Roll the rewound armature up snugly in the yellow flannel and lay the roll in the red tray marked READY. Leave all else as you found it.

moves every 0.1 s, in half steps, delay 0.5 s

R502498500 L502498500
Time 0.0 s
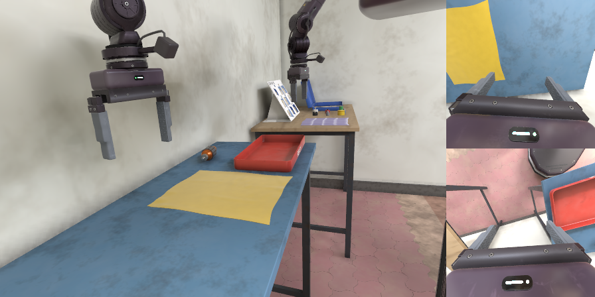C514 R580530534500600500443500418110e624400522 L466529362500600500443500418110e511431310

hold
R505496503
R506494509500498502500
R509490512501498504500
R512484516503496504500
R513480522503496504500
R516478525503494505500
R518476527503494505500
R520474527502492508500
R520474527502492508500e544500497
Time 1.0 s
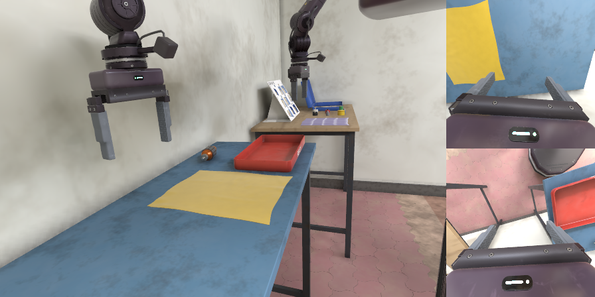C514 R581528537498600501444500417110e628399521 L466529362500600500443500418110e511431311

R519472525502490510500
R521474522502488512500
R518476519502486512500e549504492
R517478515502486512500e554512493
R514480509501484514500e555514491
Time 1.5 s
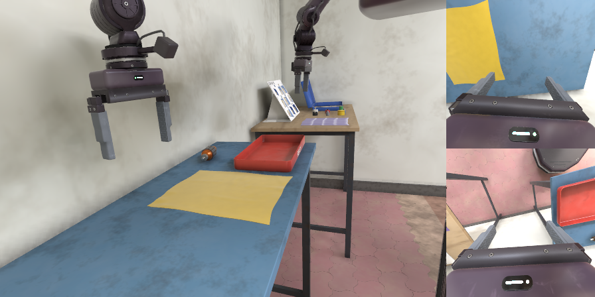C514 R585522544492600503450498413110e638396520 L466529362500600500443500418110e511431311

R509484502501482516500e553520491
R512492500501484516500e553528491
R525508501502490512500e551534491
R539526500501494506500e548548494
R540538494500496502500e542556497
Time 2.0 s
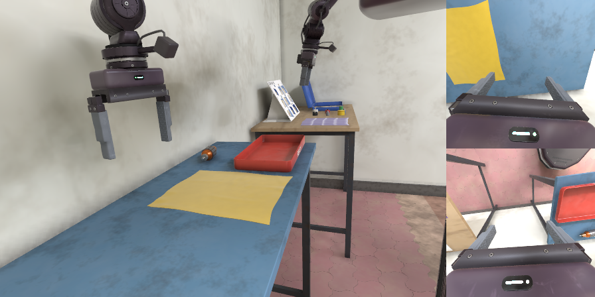C514 R589515549479598502463494407110e654398517 L466529362500600500443500418110e511431311

R531546481498494500500e533562501
R518550470498488500500e525568503
R504552460496484501500e521570502
R492552453496480501500e511570504
R482550444496476499500e500568510
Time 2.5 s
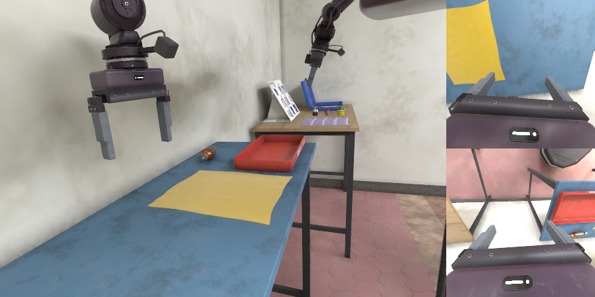C514 R596520549470595501473492404110e668408515 L466529362500600500443500418110e511432311

R471544441496472499500e489562515
R463542440498468500500e479564515
R461538439500466500500e473562516
R457530442500462500500e463550518
R454522446502460500500e455540520
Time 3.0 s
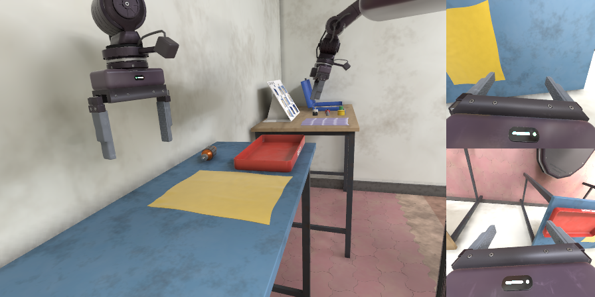C514 R596534538471595492489488401110e673426515 L466528362500600500443500418110e511432311

R459518449504460499500e453536518
R462514453506458499500e449524519
R466508462508456498500e443516520
R470504472511458496500e444512518
R473502477511460496500e444508516
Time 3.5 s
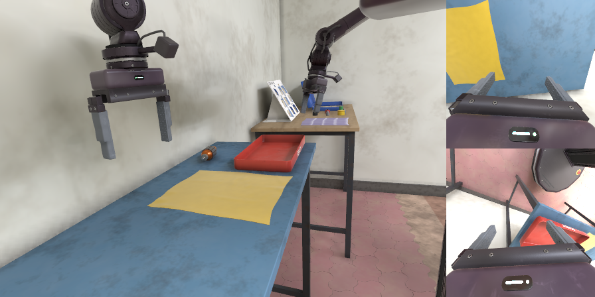C514 R584544522475595482523488404110e664439520 L466529362500600500443500418110e511431311

R476498485511462496500e446504513
R482496492513464495500e450496513
R485494497513466495500e449492511
R488492502513468495500e455488509
R491492506513472495500e457488507
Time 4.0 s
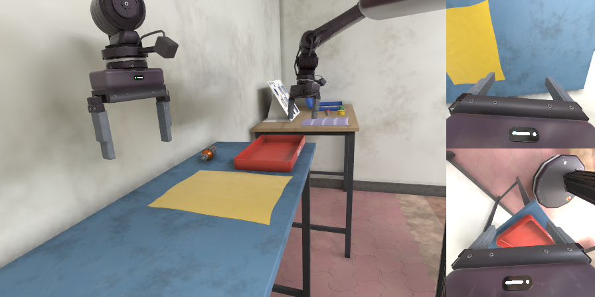C514 R575547512486597482560494420110e650444524 L466529362500600500443500418110e511431311

R493492508511474496500e462486506
R496492511511478496500e470488504
R498492511509482496500e474488503
R498492509507486496500e478490503
R498494509505490497500e482494502
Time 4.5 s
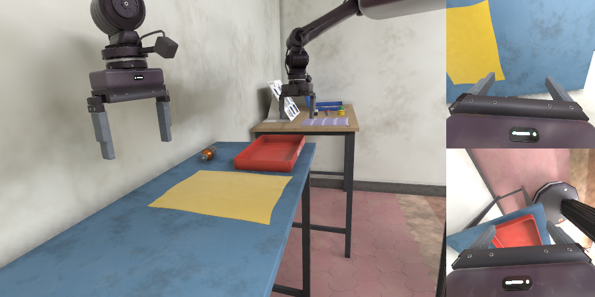C514 R570545512495600491582499442110e639441527 L466529362500600500443500418110e511432311

R501496506504494497500e486496501
hold
R502498500
hold
hold
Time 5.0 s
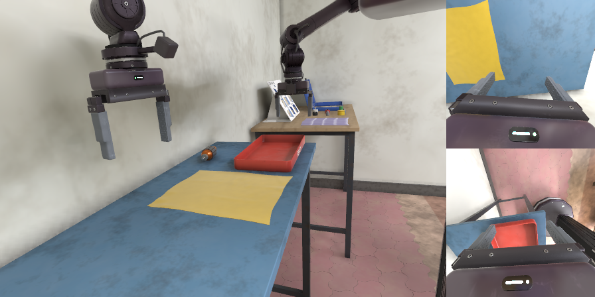C514 R569543515500600499590500457110e633438528 L466529362500600500443500418110e511431311

hold
hold
R504498499
R506498499
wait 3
B502504502
B506514507
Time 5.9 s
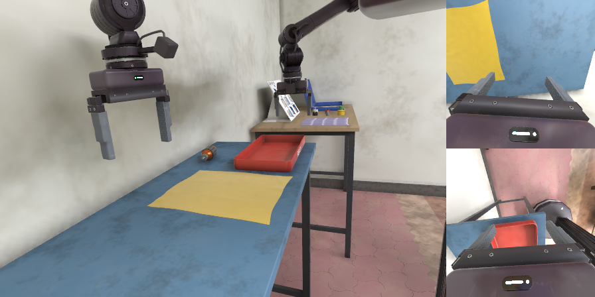C514 R569543515500600500591499458110e632437528 L466529362500600500443500418110e511431311

B511526513
R492498493502500500500 B515536518
B518544523
B521550526
B522553527
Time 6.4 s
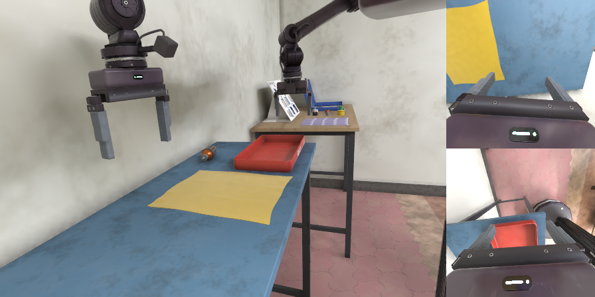C514 R567543514500600499591500458110e629437526 L465528360500600500444499417110e509431308

B522554527
B521552526
B520547524
B517541521
B513532517
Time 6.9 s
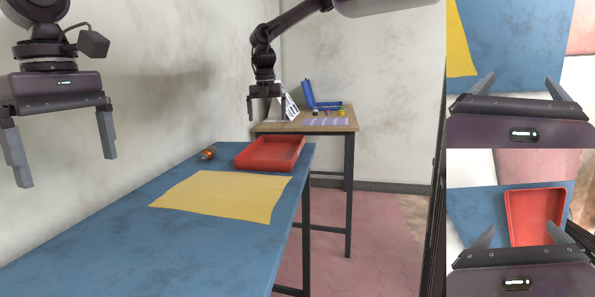C514 R532543494500600500594500467110e595438512 L445529331500600500451500413110e495431285

B509522511
B504510505
hold
hold
hold
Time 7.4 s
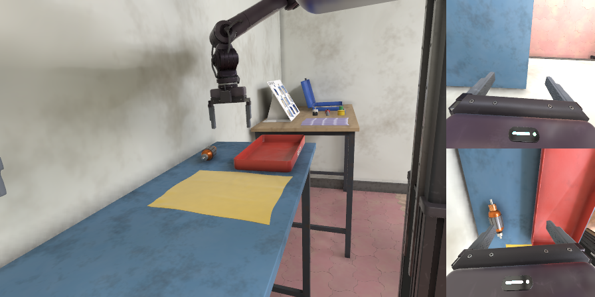C514 R502543471500600500597500475110e564437496 L429529302500600500459500409110e484431260

hold
hold
hold
hold
hold
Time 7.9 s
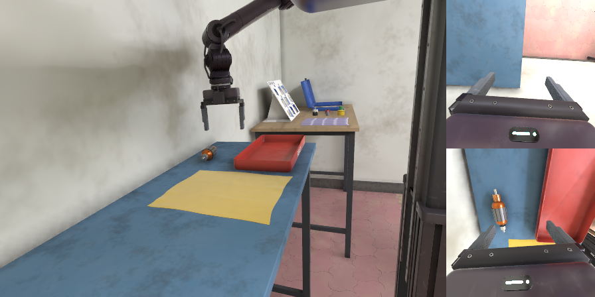C514 R501543470500600500597500475110e561437494 L429528300500600500460500409110e483431257

hold
R497502505500500500462 L522500516500510500460
R489506506 L541506530500524500460
R487506507 L560512545500536500460
R489506506 L577514555500546500500
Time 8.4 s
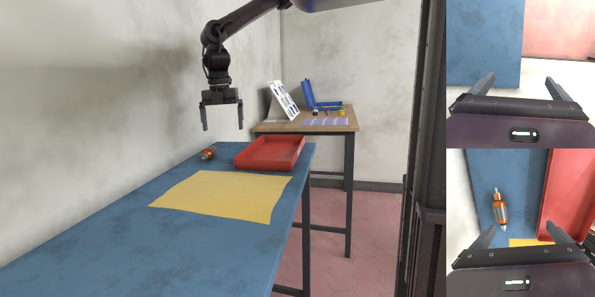C514 R500543469500600500597500476110e560437494 L428529299500600500460500408110e482431257

R491506506 L582514561500550500500
R491506506 L584514560500550500460
R486508509 L584514560500550500460
R482510510 L582514561502550500460
R481508508 L580514561502552500460e465504530
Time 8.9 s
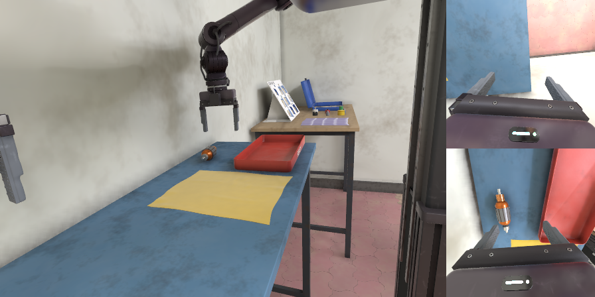C514 R497544471500600500597500476080e558438493 L440531309500600500437500422098e483432256

R482508510 L582516561500552500460
R482510510 L582514561500550500474
R484510510 L584514560500550500500
R489506506 L582514559500550500500
R493504504 L582514559502550498500
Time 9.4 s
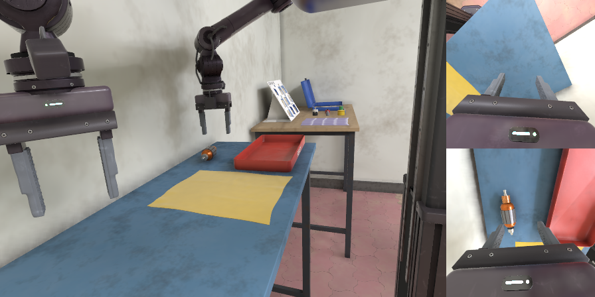C514 R493547473500600500597500476072e554440492 L463536326500600500408500461052e478434261

R493502504 L577514555502550500500
R493502504 L567512547500548500500e459526588
R493504504 L546508533500540500500e472514569
R493504504 L526504519500528500500
L513502505500514500500
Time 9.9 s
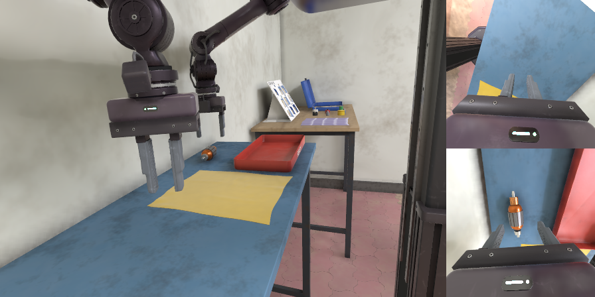C514 R488549475500600500597500476072e550441491 L485540343500600500400500509026e465440278

L504500499
hold
hold
hold
hold
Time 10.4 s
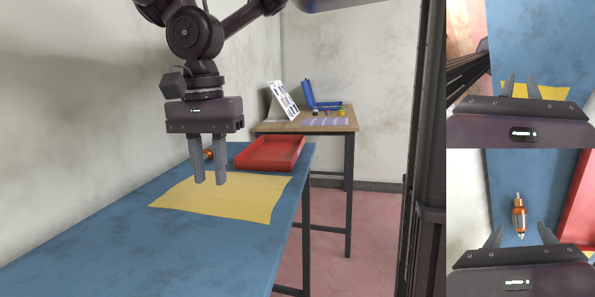C514 R486551477500600500597500476072e548442490 L496542351500600500408500540026e458445294

hold
R500498498
hold
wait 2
R502520498
R502542498
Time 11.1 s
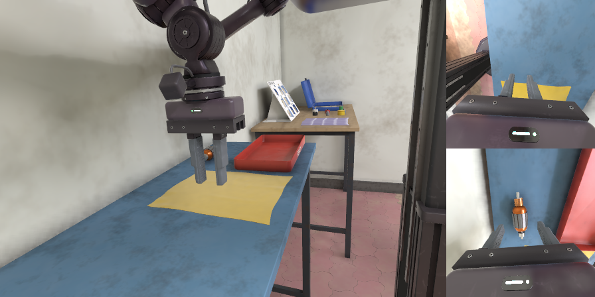C514 R486551476500600500597500476072e548442490 L496542351500600500408500540026e458445294

R504554497
R502556498
R502550498
R502536498500502502500
R502518498
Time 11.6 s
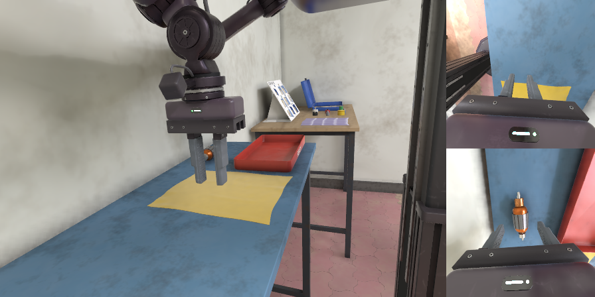C514 R486555476500600500597500476072e546444489 L496542351500600500408500540026e458445294

hold
hold
R504498499500500500460
R502498500500500500460
R502498498500500500460
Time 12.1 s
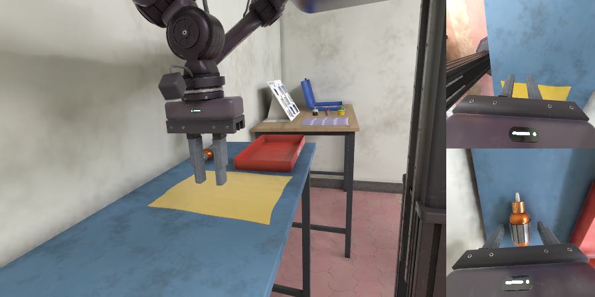C514 R486567476500600500597500475072e543450486 L496542351500600500408500540026e458445294

Re489496496
hold
R502498498500500500460
R502498500500500500460
R502498500500500500490
R502498500500500500490
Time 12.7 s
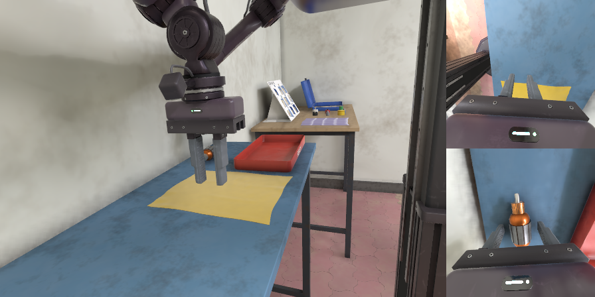C514 R486567476500600500597500475071e543450486 L496542351500600500408500540026e458445294

R502498500500500500490
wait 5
R502468500
R503440493500502500500
R507436466500506502500
R517448433500506500500
R522468412500504500500
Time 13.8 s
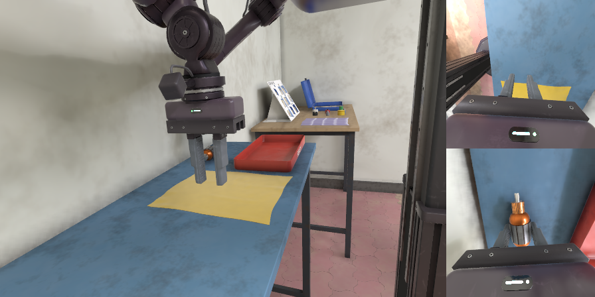C514 R486567476500600500597500475042e543450486 L496542351500600500408500540026e458445294

R523486403500504500500
R524496401500504498500e477512488
R524496401500506500500e470512484
R526496401500506500500e470516482
R528496400e465520477
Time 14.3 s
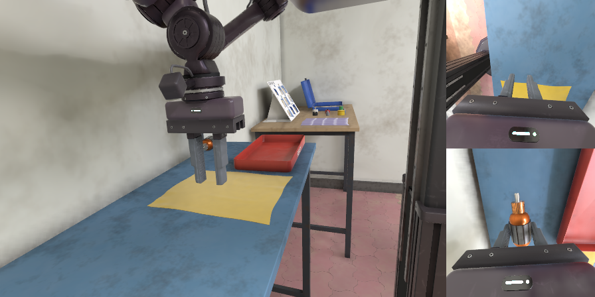C514 R488555467500600500596500471042e547445489 L496542351500600500408500540026e458445294

R526496401500504500500
R524496401
R524496401498504500500
R525498403498506500500
R524508409500506500500
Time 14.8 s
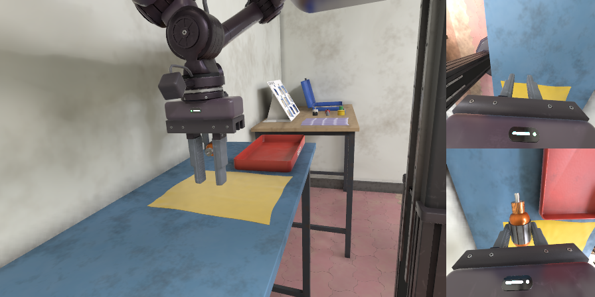C514 R495554440500600500594500467042e540449484 L496542351500600500408500540026e458445294

R522518420500504500500
R515536452500504500500e476528462
R507546484
R502542502
R503528504
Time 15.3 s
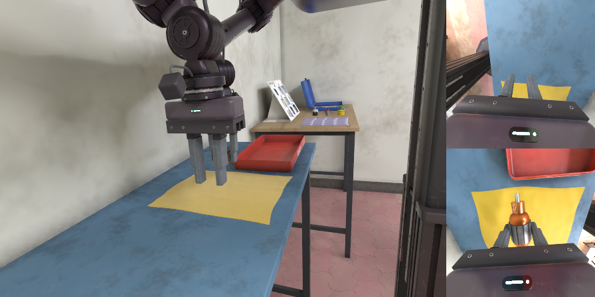C514 R501555413500600500593500462042e529458473 L496542351500600500408500540026e458445294

R502512502
R502500500
R502496500500502500500
hold
hold
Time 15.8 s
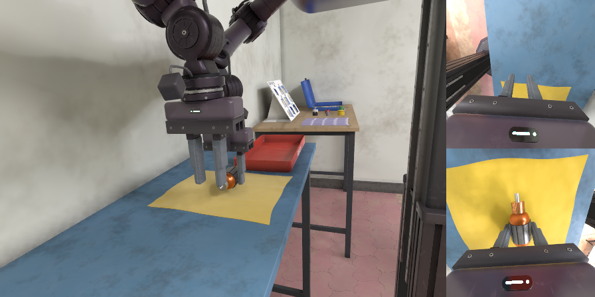C514 R503566404500600500592500460042e526465467 L496542351500600500408500540026e458445294

R502500502500500500522
hold
hold
hold
hold
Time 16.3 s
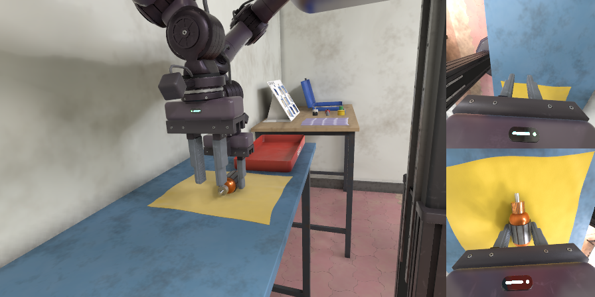C514 R504567404500600500592500460042e527465467 L496542351500600500408500540026e458445294

hold
R502494500 L507500503
R502468498 L527504511
R505442497 L547512521
R524434507 L558520535
R548442516500500500462 L556526545
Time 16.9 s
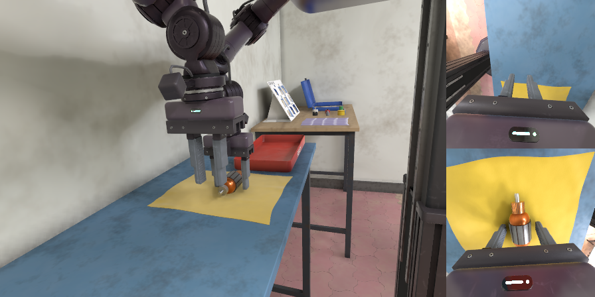C514 R504567404500600500592500460064e527465467 L496542351500600500408500540026e458445294

R574468523e532482536 L556530554
R593496526e545492538 L555532556
R599514522 L548532555
R595520513 L542532553
R575518507 L531526542
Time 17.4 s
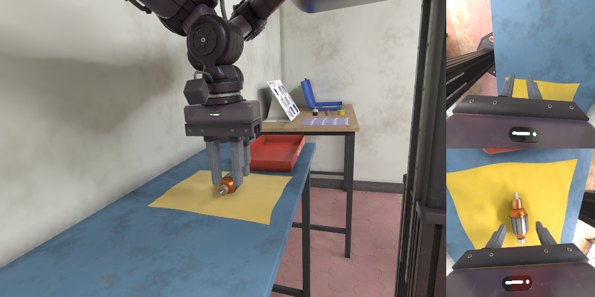C514 R507555405500600500592500460064e528460472 L505546356500600500408500540026e457454309

R554512503 L523518530
R527506501 L513508514
R508502498
hold
hold
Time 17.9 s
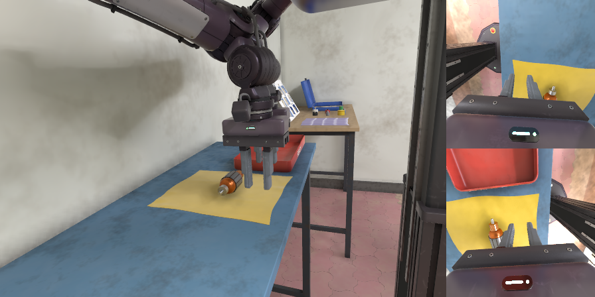C514 R531556410500600500591500460026e542461481 L518555372500600500408500540026e463465330

hold
hold
hold
L501500496
hold
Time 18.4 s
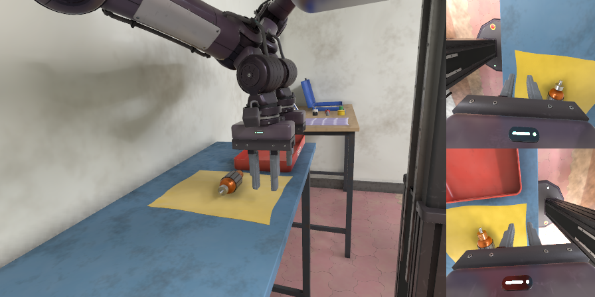C514 R536557411500600500591500460026e544462481 L520557375500600500408500540026e464466332

hold
hold
R504524497 L504522497e502504500
R507546496 L505544497e508514498
R509544496 L505544497e509516496
R505532497 L505534497e505512497
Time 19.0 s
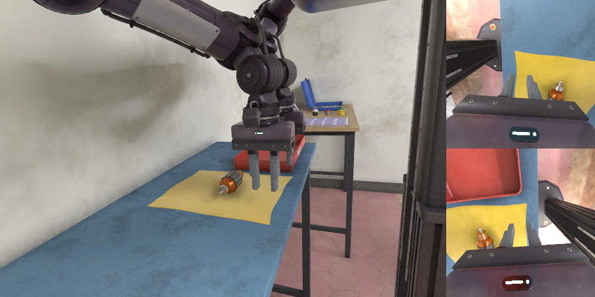C514 R536557411500600500592500460026e544462481 L520557374500600500408500540026e464466332

R504526497 L504528497
R500522498 L502522498
R500512498 L500512498
hold
hold
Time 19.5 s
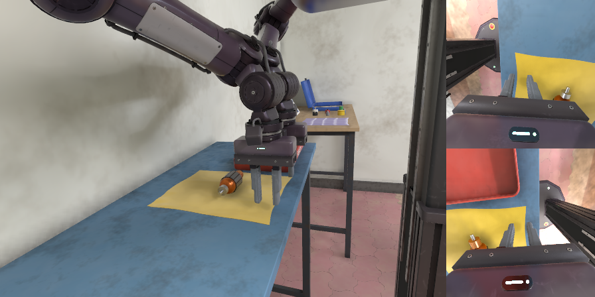C514 R537566411500600500592500460026e545465480 L521566374500600500408500540026e466469332

hold
L500504498
R502504498500500500474 L500506498500500500474
hold
hold
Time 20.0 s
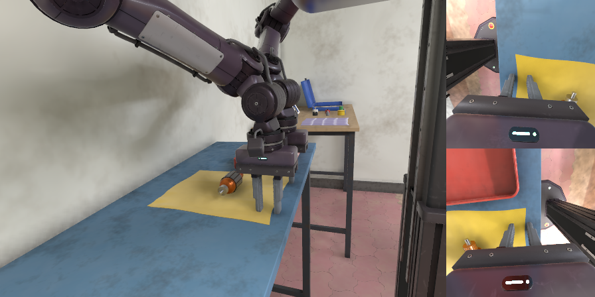C514 R537569411500600500592500460026e545466480 L521569374500600500408500540026e466471331

hold
hold
hold
hold
hold
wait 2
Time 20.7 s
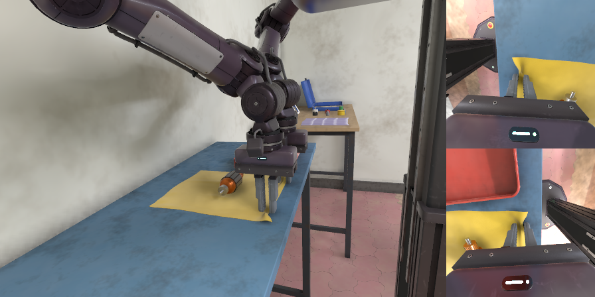C514 R536569410499600500592501460002e545466480 L521569375499600501408499540002e466471331

R493476506 L490480500
R476450513e488468513 L475452505
R455442522 L456440515
R442450526 L441446522
R433458530 L432456526
R427466534 L426466528
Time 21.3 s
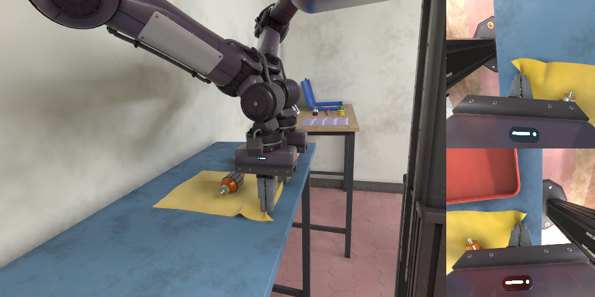C514 R536567411499600500592501460002e545465480 L520567375500600500408500540002e466470331

R423478534 L423478530e482462493
R425490534 L425490530e487468499
R435510530 L432510526
R448530523 L445528522
R470544514 L468544511
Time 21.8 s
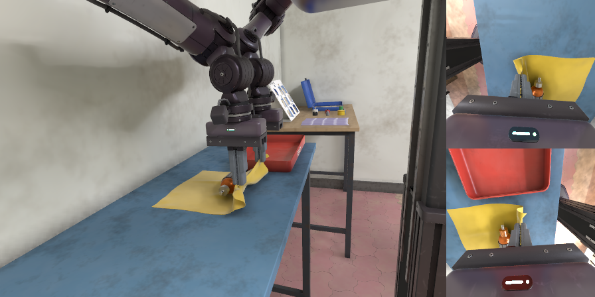C514 R519554418500600500592500460002e542455483 L503554382500600500408500540002e460459328

R491550506e489516488 L488550500
R504546499 L503548495
R509538496 L509540492
R509524496 L507522492
hold
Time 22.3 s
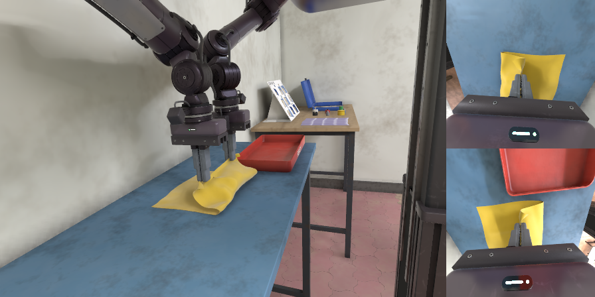C514 R503558425500600500591500460002e538455481 L487558389501600500408500540002e459456329

L503502495
hold
hold
hold
hold
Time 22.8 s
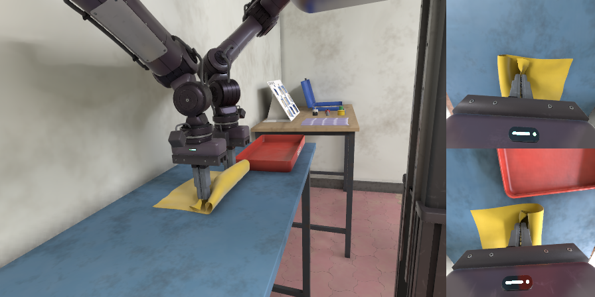C514 R503566425499600500591500460002e537458480 L488566389500600500408500540002e460461329

R504500501500500500513 L501502496500500500513
hold
R502500500 L499500496
R502500500 L500498498
R502496498 L500494500
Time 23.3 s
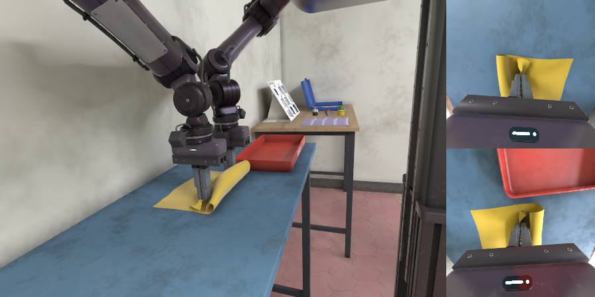C514 R503566425499600500591500460002e537458480 L488566389500600500408500540002e460461329

R500488498 L500488500
R494472501 L496474501
R492456500503500504540 L492456500
R500444480510500520540 L489442478e481462477
R511442457518500537529 L488436451
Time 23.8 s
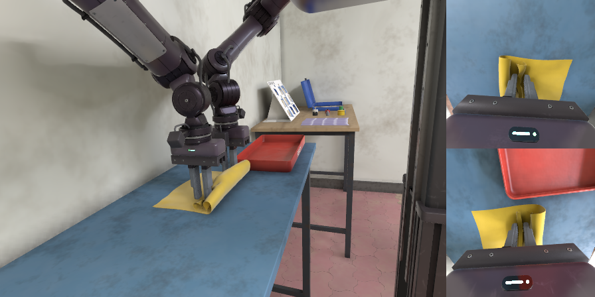C514 R503566426499600500591500460015e537458480 L487565389500600500408500540015e460460329

R520464441522500548500 L486438433
R522494430526500554500e465556448 L484448424
R523508426526500556500e470590425 L480466416
R519512426524500554500 L478482413
R511516447519500541500 L476490413
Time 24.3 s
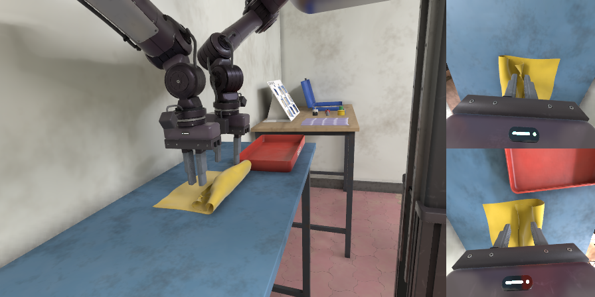C514 R502554422485599506590517460057e537455481 L484553384500600500408500540015e456453323

R502518471512500526500 L477492419
R498514490505500513500 L483494436
L489496459
L496496480
R502500502 L501498496
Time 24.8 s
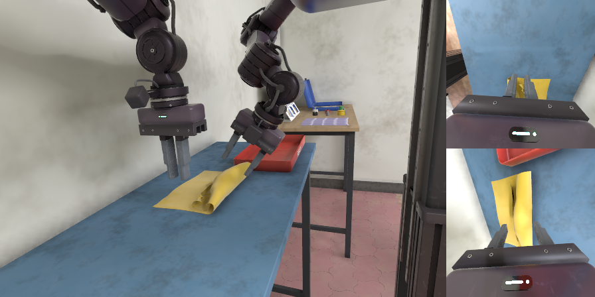C514 R507555404442577526571563469057e533476463 L478544361500600501408500540015e457444298

hold
hold
hold
hold
hold
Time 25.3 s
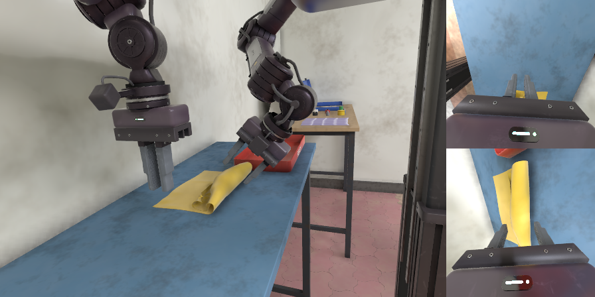C514 R506557403438573527567568470057e530477460 L475543351500600501408500540015e460442286

hold
hold
R482520510
R465536518500500502482
R472526512
R495512503500500498500
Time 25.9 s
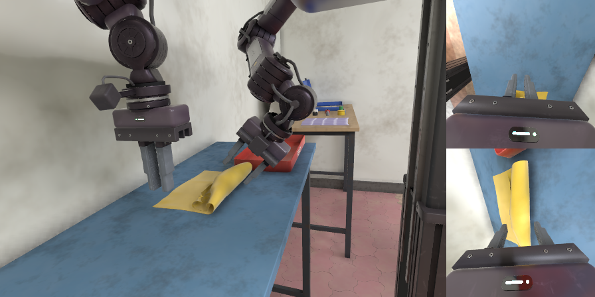C514 R506557403438573527567568470057e530477459 L475543351500600500408500540015e460442286

R504504501499500496500 L504498501
R504504501496500493500 L505498503
R504502501489500478500
R502502502484500462500
R504504501477500448500e479428535
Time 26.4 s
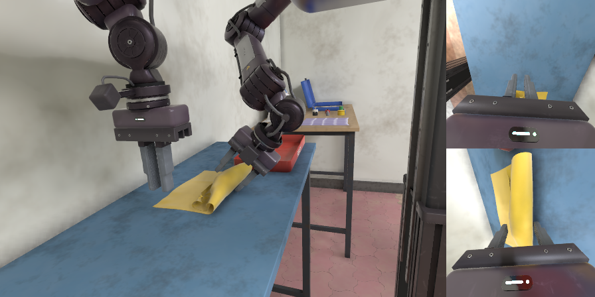C514 R501562405438573527567568471056e522472455 L475543351500600500408500540015e460442286

R506506501472500436500
R508506498470500433500
R510506500470500433500
R510506500470498433500e499490504
R510506500470498433500e486500482
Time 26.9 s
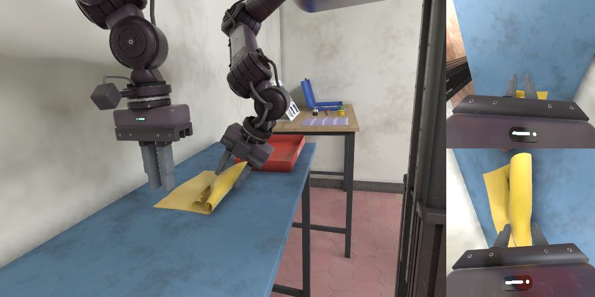C514 R500562406458589519581546464044e518462460 L475543351500600500408500540015e460442287

R510506500472500434500
R508506498473500438500
R508504498474500446500
R512506498478500455510e463526410
R507502496488500474508e473514430
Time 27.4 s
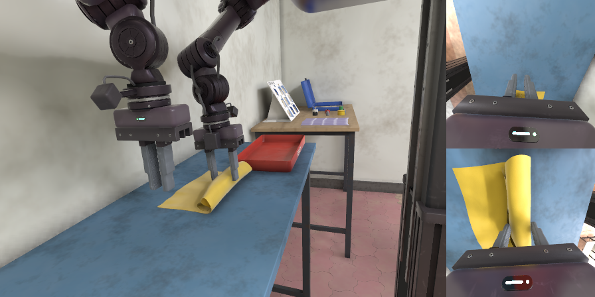C514 R500562406520598492590478461044e518454464 L476543352500600500408500540015e460442287

R504500497496500491500e488508464
R506500499497500496500
hold
hold
hold
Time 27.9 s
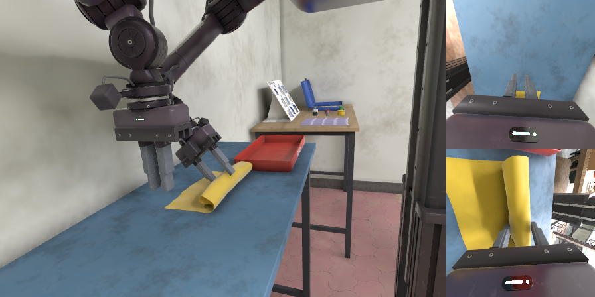C514 R500562406560576474569435470044e509459446 L475544351500600500408500540015e460442287

hold
hold
hold
hold
R507498503
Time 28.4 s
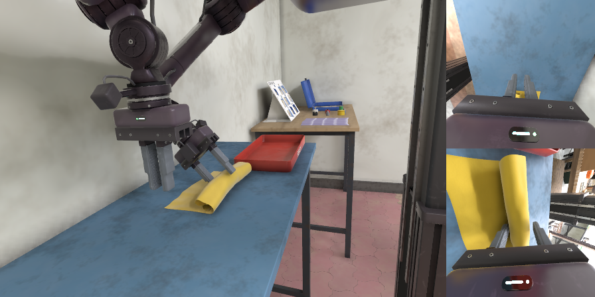C514 R500563406561574473568433470052e509459444 L476543352500600500408500540015e460442287

hold
hold
R504500501
hold
R504498501
R495486505
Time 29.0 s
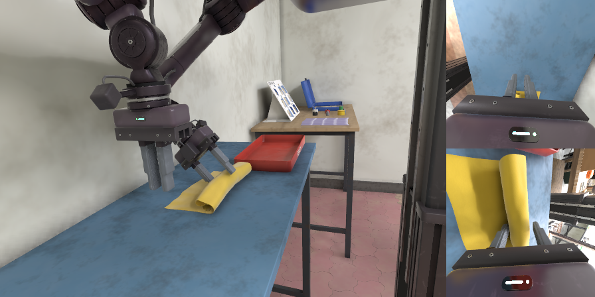C514 R500563406561574473568433470052e509459445 L475543351500600500408500540015e460442286

R484472512500500502505e488472500
R484474512508500519500
R490480510518500537500
R499486504523500552500
R510488498525500560500e545480577
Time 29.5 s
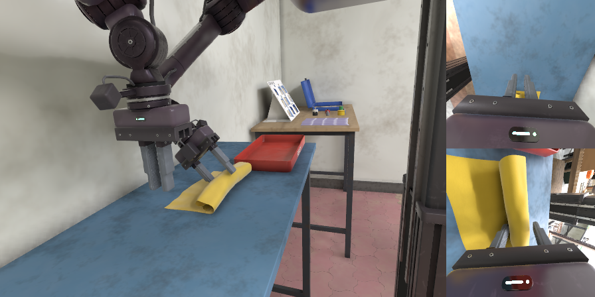C514 R500562406561574473568433470052e509459445 L475543351500600500408500540015e460442286

R517490492528500564500
R518494490531500569500
R520496490532500573500
R521500492532500573500
R521504494533500571500
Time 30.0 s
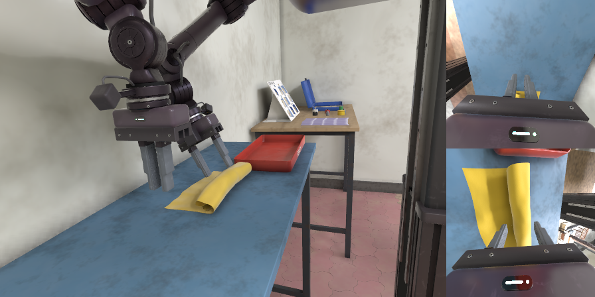C514 R497557408530595488587468462057e516450464 L475543352500600500408500540015e460442286

R513508493530498567500e504604432
R504514491525496560500e557632458
R500524498519498543500e550590473
R492530512510500520500e490510469
R484524512503500505482e457472470
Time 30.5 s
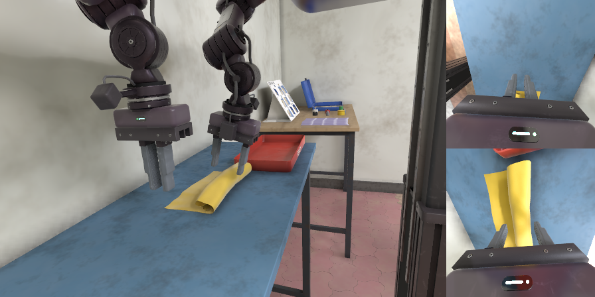C514 R502556406464592517584539462057e516457461 L476543351500600500408500540015e460442286

R491516504e472480481
R502508500
R504504499499500496500
R502504500495500485500
R504502501488500470500
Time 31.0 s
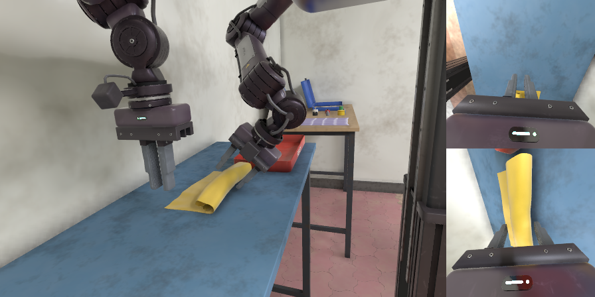C514 R500562406437573527566568470057e520472452 L476543352500600500408500540015e460442287

R507502503480500455500e469410535
R508504500475500440500e506430570
R510502498470500435500
R512502498468498433500
R510502498470498433500
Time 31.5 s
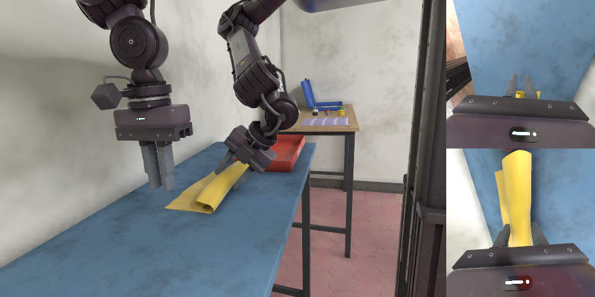C514 R500563406446580524574559467045e514464451 L476543351500600500408500540015e460442287

R507502496470500433500
R507502496470500435500
R508502498470500435500e474518452
R508502498473500440500
R508502498480500451500
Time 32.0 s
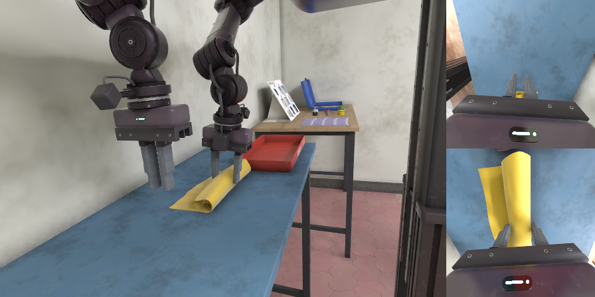C514 R500563406501600500592499460044e517451465 L476543352500600500408500540015e460442287

R508498498485500466510e472520424
R504496499492502483508
R502496500
hold
hold
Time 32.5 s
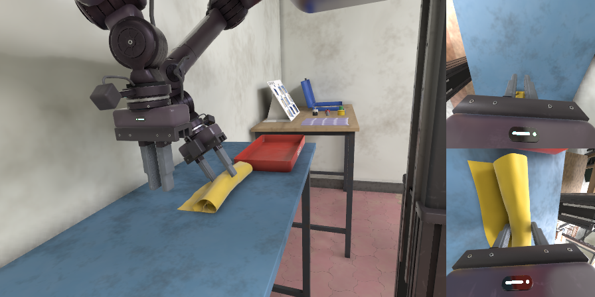C514 R500563406555580476573440468044e510456451 L475543351500600500408500540015e460442286

hold
hold
hold
hold
hold
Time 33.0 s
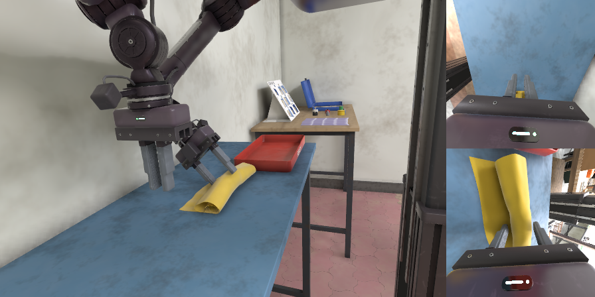C514 R500563406561575473568433470052e508457445 L476543351500600500408500540015e460442287

hold
R502496502
R493486506
R486474509500500502505
R486476511508498521500
R492480510518498539500
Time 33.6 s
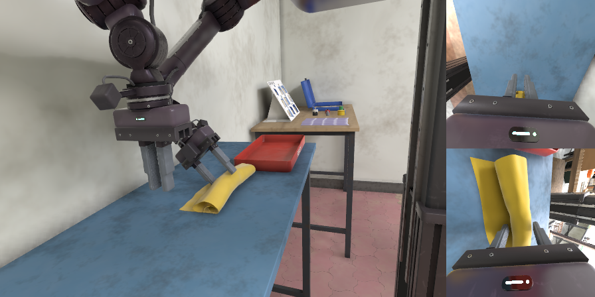C514 R500563406561575473568433470052e508457445 L475543351500600500408500540015e460442286

R503484504523500552500e543476589
R511488496525500560500
R517490492528500566500
R518494490531500571500
R520498490532500573500
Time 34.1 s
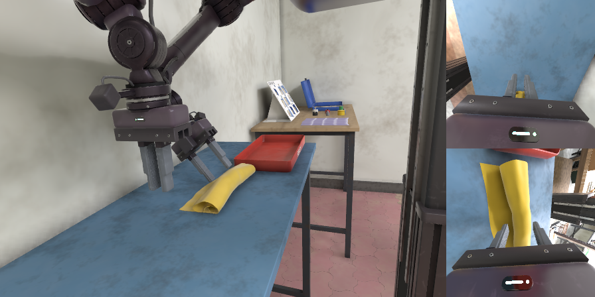C514 R497558408549584479577447466052e510451455 L475544351500600500408500540015e460442286

R521500492531500571500e482532461
R521504494533500569500
R513508493530498565500e506612431
R504512491522498557500e566640462
R502520498517498541500e570604481
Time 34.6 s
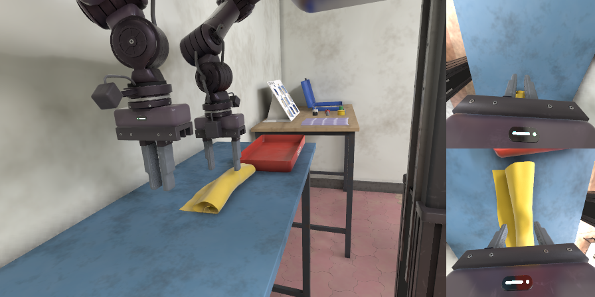C514 R501556406489599505591513460057e518450466 L476543351500600500408500540015e460442286

R494528511513498522500e501522473
R484528513506500507482e452468467
R485518507e463470481
R498508500e487488497
R502504500499500496500e490486500
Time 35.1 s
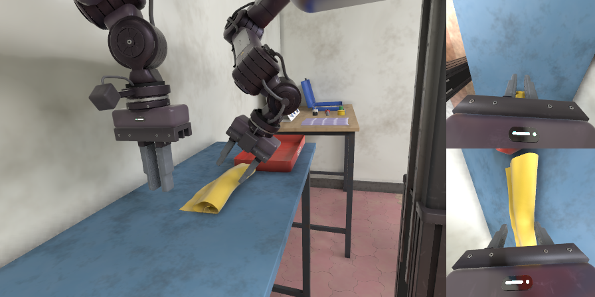C514 R503559404440576526569565469057e525476454 L476543351500600500408500540015e460442286

R500504500496500489500e473468497
R498502502489500476500
R503502504483500459500e453404520
R504504501476500444500e492416559
R508504498472500434500e527450578
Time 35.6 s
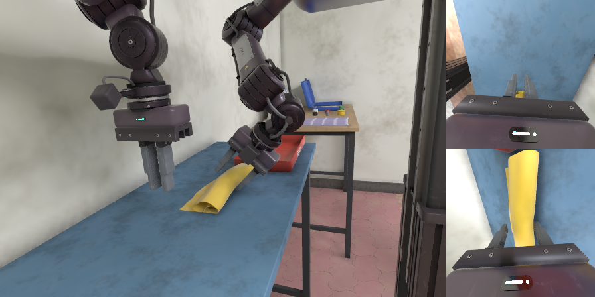C514 R501563406439574527568567470049e519472451 L476543351500600500408500540015e460442287

R510504498470498433500
R510504500468498433500
R510504500470500433500
R510506498472500432500
R510506498469500431500
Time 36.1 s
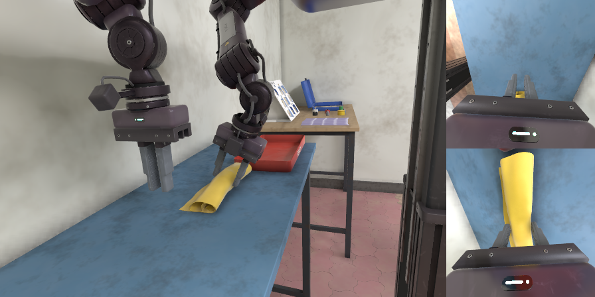C514 R500563406474596513587529461045e515454461 L475543351500600500408500540015e460442287

R510504498470500437500
R512504500477500448500e462528418
R512502498484500461510e468520417
R505500497490502480507e480512445
R505498497496502493500
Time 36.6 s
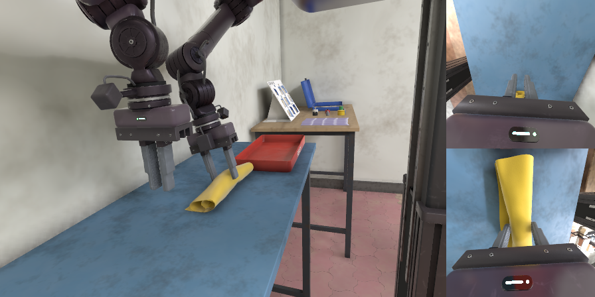C514 R500563406536592485585461463045e514453460 L476543351500600500408500540015e460442287

R506498501
hold
hold
hold
hold
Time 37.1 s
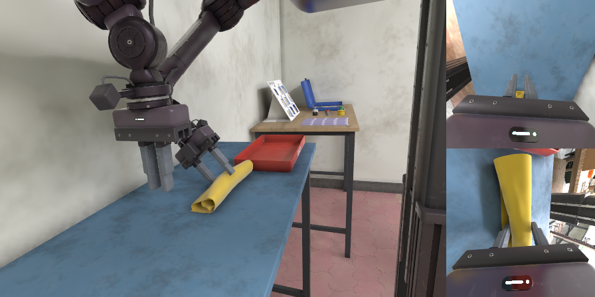C514 R500563406561575473568433470046e508457445 L475543351500600500408500540015e460442286

hold
R493484506
R484472512501500504506
R484474512508498521500
R491482508518498539500
R501486504523500552500e543478589
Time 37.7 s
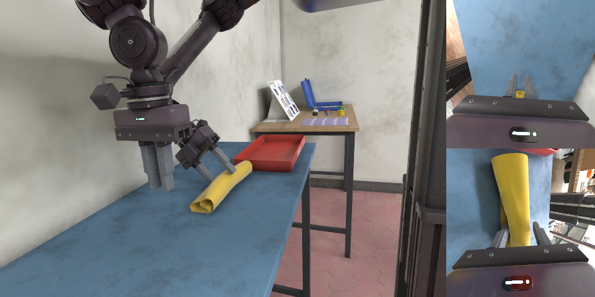C514 R500563406561574473568433470052e508457445 L475543351500600500408500540015e460442286

R512488498525500560500
R517490492528500566500
R518494490531500569500
R520498490532500573500
R521500492532500573500
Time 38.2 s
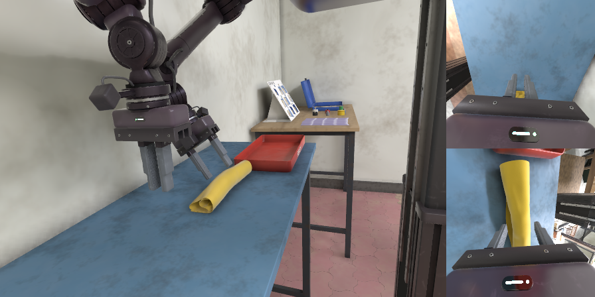C514 R497557408540590483583457464058e513450460 L475543351500600500408500540015e460442286

R519504494533500571500
R513508493530498565500e506610431
R504514491524498556500e559636461
R500522498517498541500e558594476
R492530512510500520500e494514473
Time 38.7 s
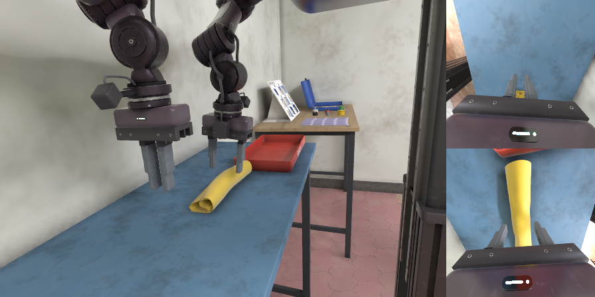C514 R502556406476596511588527461058e517452464 L476543351500600500408500540015e460442286

R484526512505500505482e455472471
R489516506e469476480
R500508500
R502506502498500498500
R502502502494500489500
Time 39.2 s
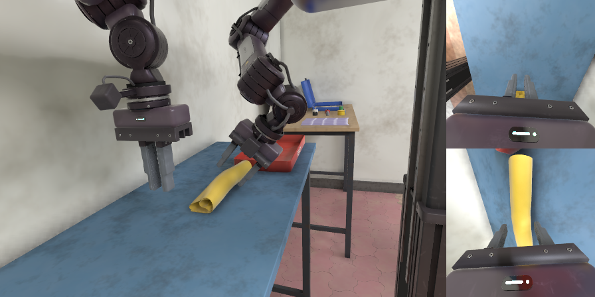C514 R502561405438573527567568470058e522474453 L476543352500600500408500540015e460442287

R504502501488500472500
R507502503482500455500e468410531
R508504500475500440500e507428572
R510504498470500433500e538462586
R512504498467498431500e537482562
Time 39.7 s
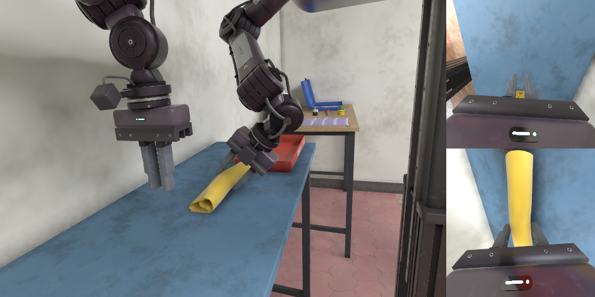C514 R500563406440576526569565469045e516468450 L476543351500600500408500540015e460442287

R510504500470498433500e518490529
R508504498470500433500e500498500
R510504498470500433500
R512506498470500433500
R512504498473500438500e463526430
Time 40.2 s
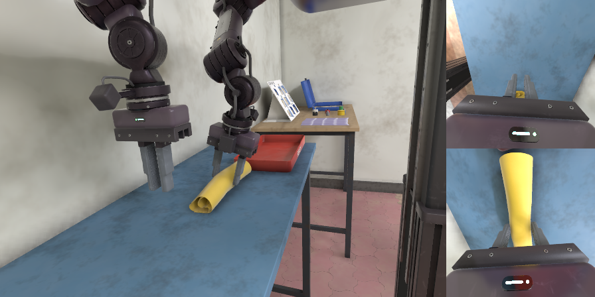C514 R500563406487599506591514460045e517453464 L475543352500600500408500540015e460442287

R512504498477500448500e459526412
R507500496482500463510e469524419
R505498497490502480507
R506496499
hold
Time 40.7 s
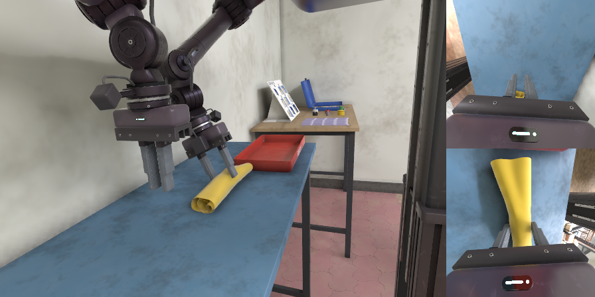C514 R500563406546586480579450465045e513455457 L475543351500600500408500540015e460442286

hold
hold
hold
hold
hold
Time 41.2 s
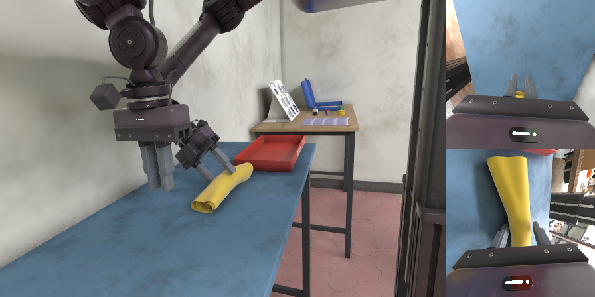C514 R500563406561575473568433470052e509458446 L476543351500600500408500540015e460442286

hold
R493484506500500500504
R482472512500500502510
R482472512510498520500
R489478508518498539500
R501482504523500552500e545478591
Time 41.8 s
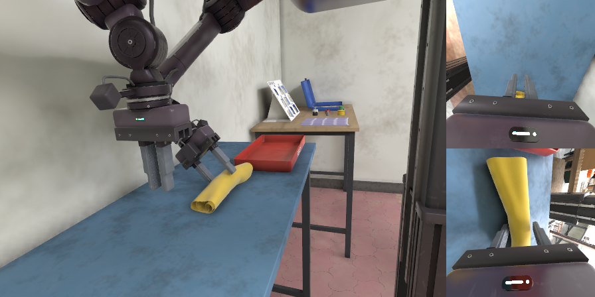C514 R500563406561575473568433470052e509458446 L475543351500600500408500540015e460442286

R512486498524500558500e547486576
R519490492527500562500e533484550
R520494490531500569500
R520498490531500571500
R516508490525498562500
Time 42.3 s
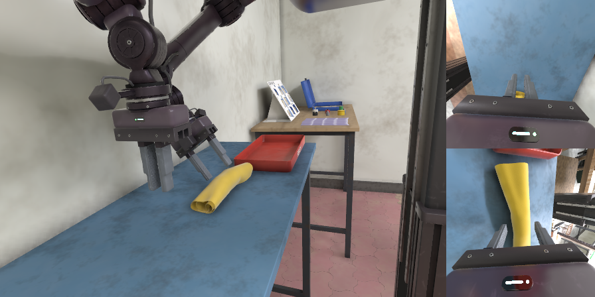C514 R496557408545587481580451465062e514451461 L475543351500600500408500540015e460442286

R509518494520498549500
R500530500512500526500e490528473
R493536506504500507496e493510487
R493534506
R497524505500500500495
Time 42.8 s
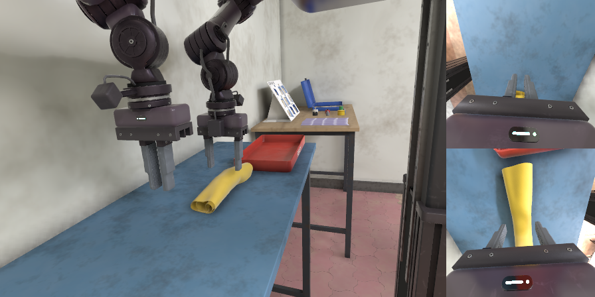C514 R501555406485599507590517460062e518452466 L476543351500600500408500540015e460442286

R500512502
R504504499500498500460
R504500499500500500460
R502500500500500500490
R502500502500500500490
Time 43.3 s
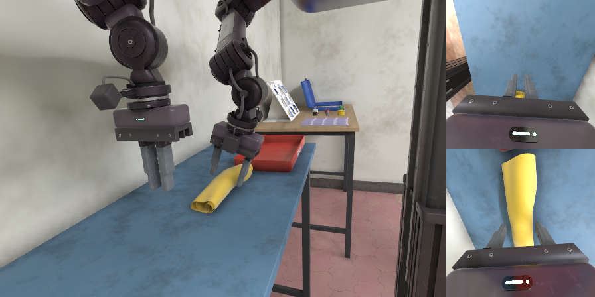C514 R500564406469594514586534462057e517457461 L475543352500600500408500540015e460442287

R502500502500500500490
hold
hold
hold
hold
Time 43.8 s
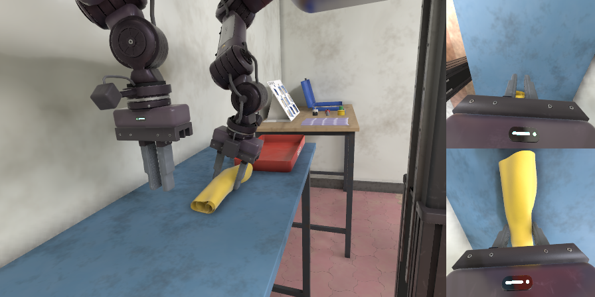C514 R500565406469594514586534462046e517457461 L475543351500600500408500540015e460442286

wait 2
R504472499497500495500
R504440499494500489500e501464522
R504416499493500485500e499450527
R511404504492500481500e507444531
R524416528491500477500e527440552
R540440553491498475500
R550468571489498478500
R554490583492500479500
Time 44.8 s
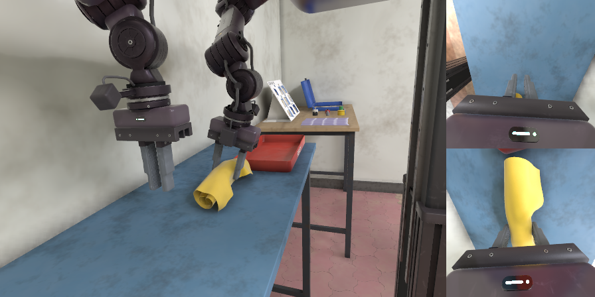C514 R500554406476597510589526461046e517451465 L475543352500600500408500540015e460442286

R555500587492500479500
R556502584492500479500e588476549
R554500583492500479500e584476540
R554498583492498479500e580480530
R554498585492498479500e572482522
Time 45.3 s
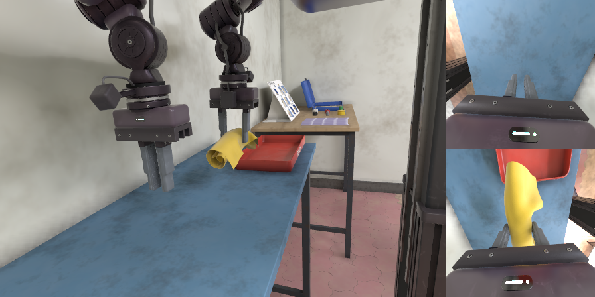C514 R510541421498600501592502461046e533439483 L476543352500600500408500540015e460442286

R554498585492500479500
R554498585494500481500
R554498585494500481500
R552504581494500481500
R548514576494498483500
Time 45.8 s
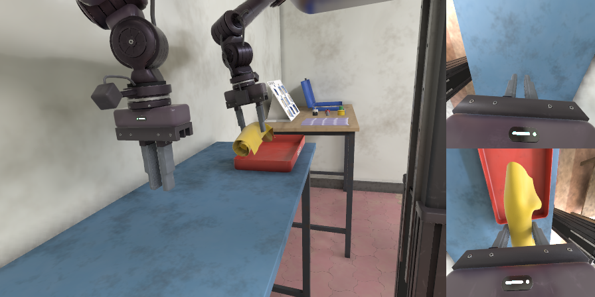C514 R525542445519598492590479463046e557434493 L476543352500600500408500540015e460442286

R536526554496498491500e496506501
R521532532499500496500e487506499 Le497494505
R509520514
hold
hold
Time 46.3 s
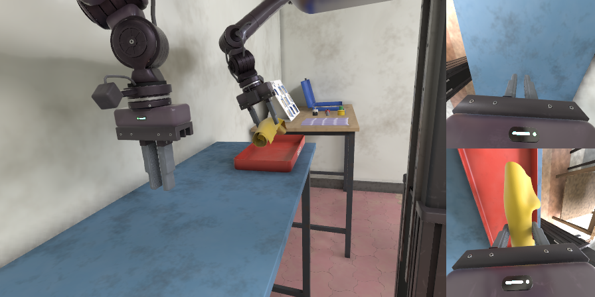C514 R539544468536592485585461465046e568433495 L476543352500600500408500540015e460442286

hold
hold
hold
R499496496
R496494493
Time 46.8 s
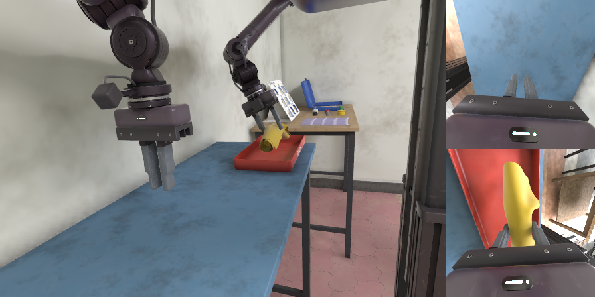C514 R542549473538591484585459465046e568434495 L476543352500600500408500540015e460441287

hold
hold
hold
hold
hold
R500520498e491518498
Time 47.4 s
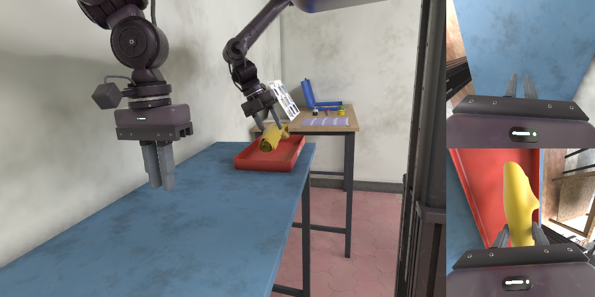C514 R542549472538591484585459465046e567434495 L476543352500600500408500540015e460441287

R500544498e483532495
R502550498e472534494
R500544498e474528493
R502538498e484530493
R502528498
R502512498
hold
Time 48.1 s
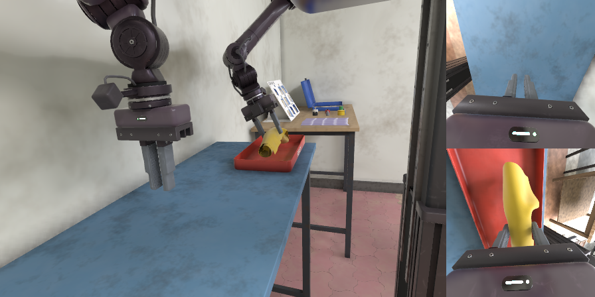C514 R542556472538591484585459465046e564439494 L476543352500600500408500540015e460441287

hold
hold
R502500498500500500510
R502500498500500500508
hold
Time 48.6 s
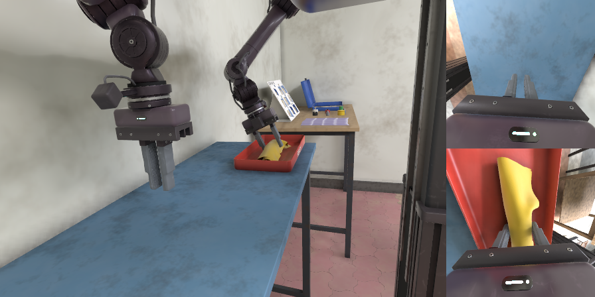C514 R541564472538591484585459465046e562444493 L476543352500600500408500540015e460441287

hold
hold
hold
R502496500
R500494500
R494482501
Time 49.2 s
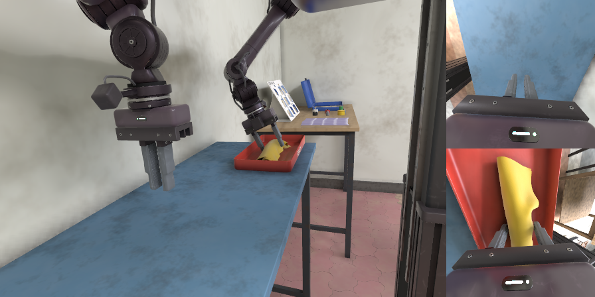C514 R541564472538591484584459465055e562444493 L476543352500600500408500540015e460441287

R485460505
R479442506501500504536
R479436506504500507500
R485438505507500513500
R491444504509500523500
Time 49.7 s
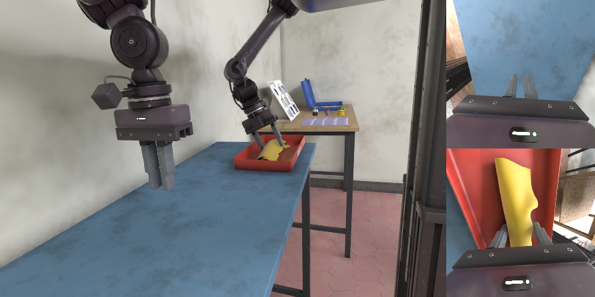C514 R541563472538591484584459465054e562443493 L476543352500600500408500540015e460441287

R493446504512500530500
R494446501513500532500
R492448502513500532500
R494454501512500528500
R494466499508500521500
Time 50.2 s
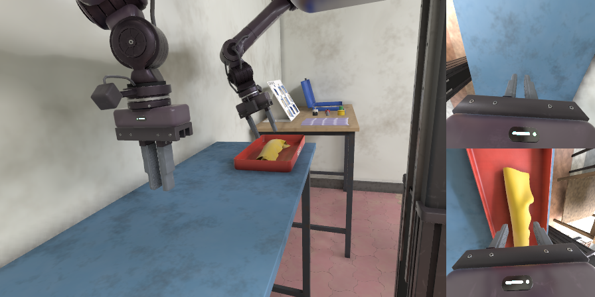C514 R536548474530595488588468464064e574435495 L475543352500600500408500540015e460441287

R498484498
L500500498
hold
hold
hold
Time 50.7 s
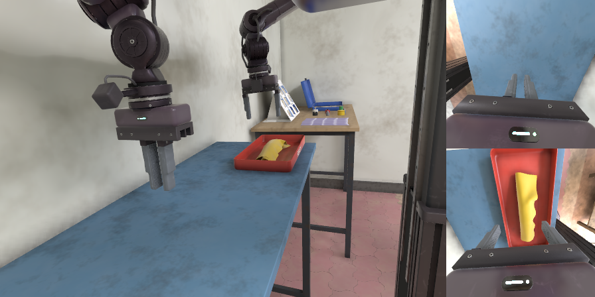C514 R534534475502600499592498462090e598432491 L476543352500600500408500540015e460441287

hold
R505500497
hold
hold
hold
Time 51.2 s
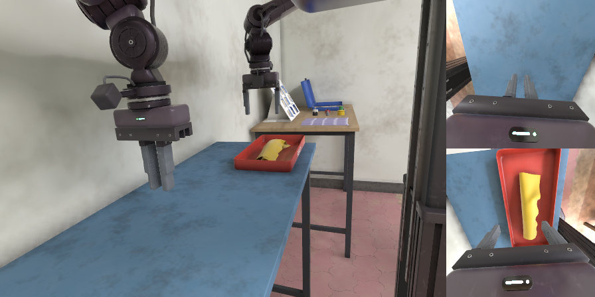C514 R533533475500600500593500462090e598432491 L475543352500600500408500540015e460441287

hold
hold
hold
hold
hold
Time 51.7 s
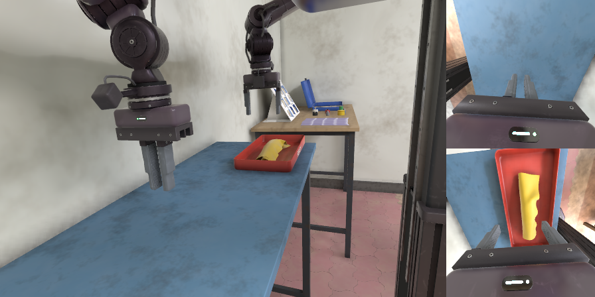C514 R534534475500600500593500462090e599432491 L476543352500600500408500540015e460441287

hold
hold
hold
hold
hold
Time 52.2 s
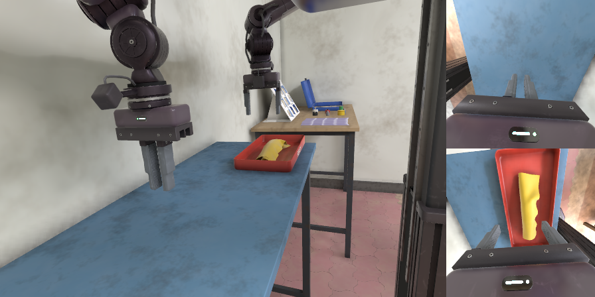C514 R534534475500600500593500462090e599432491 L476543352500600500408500540015e460441287

done
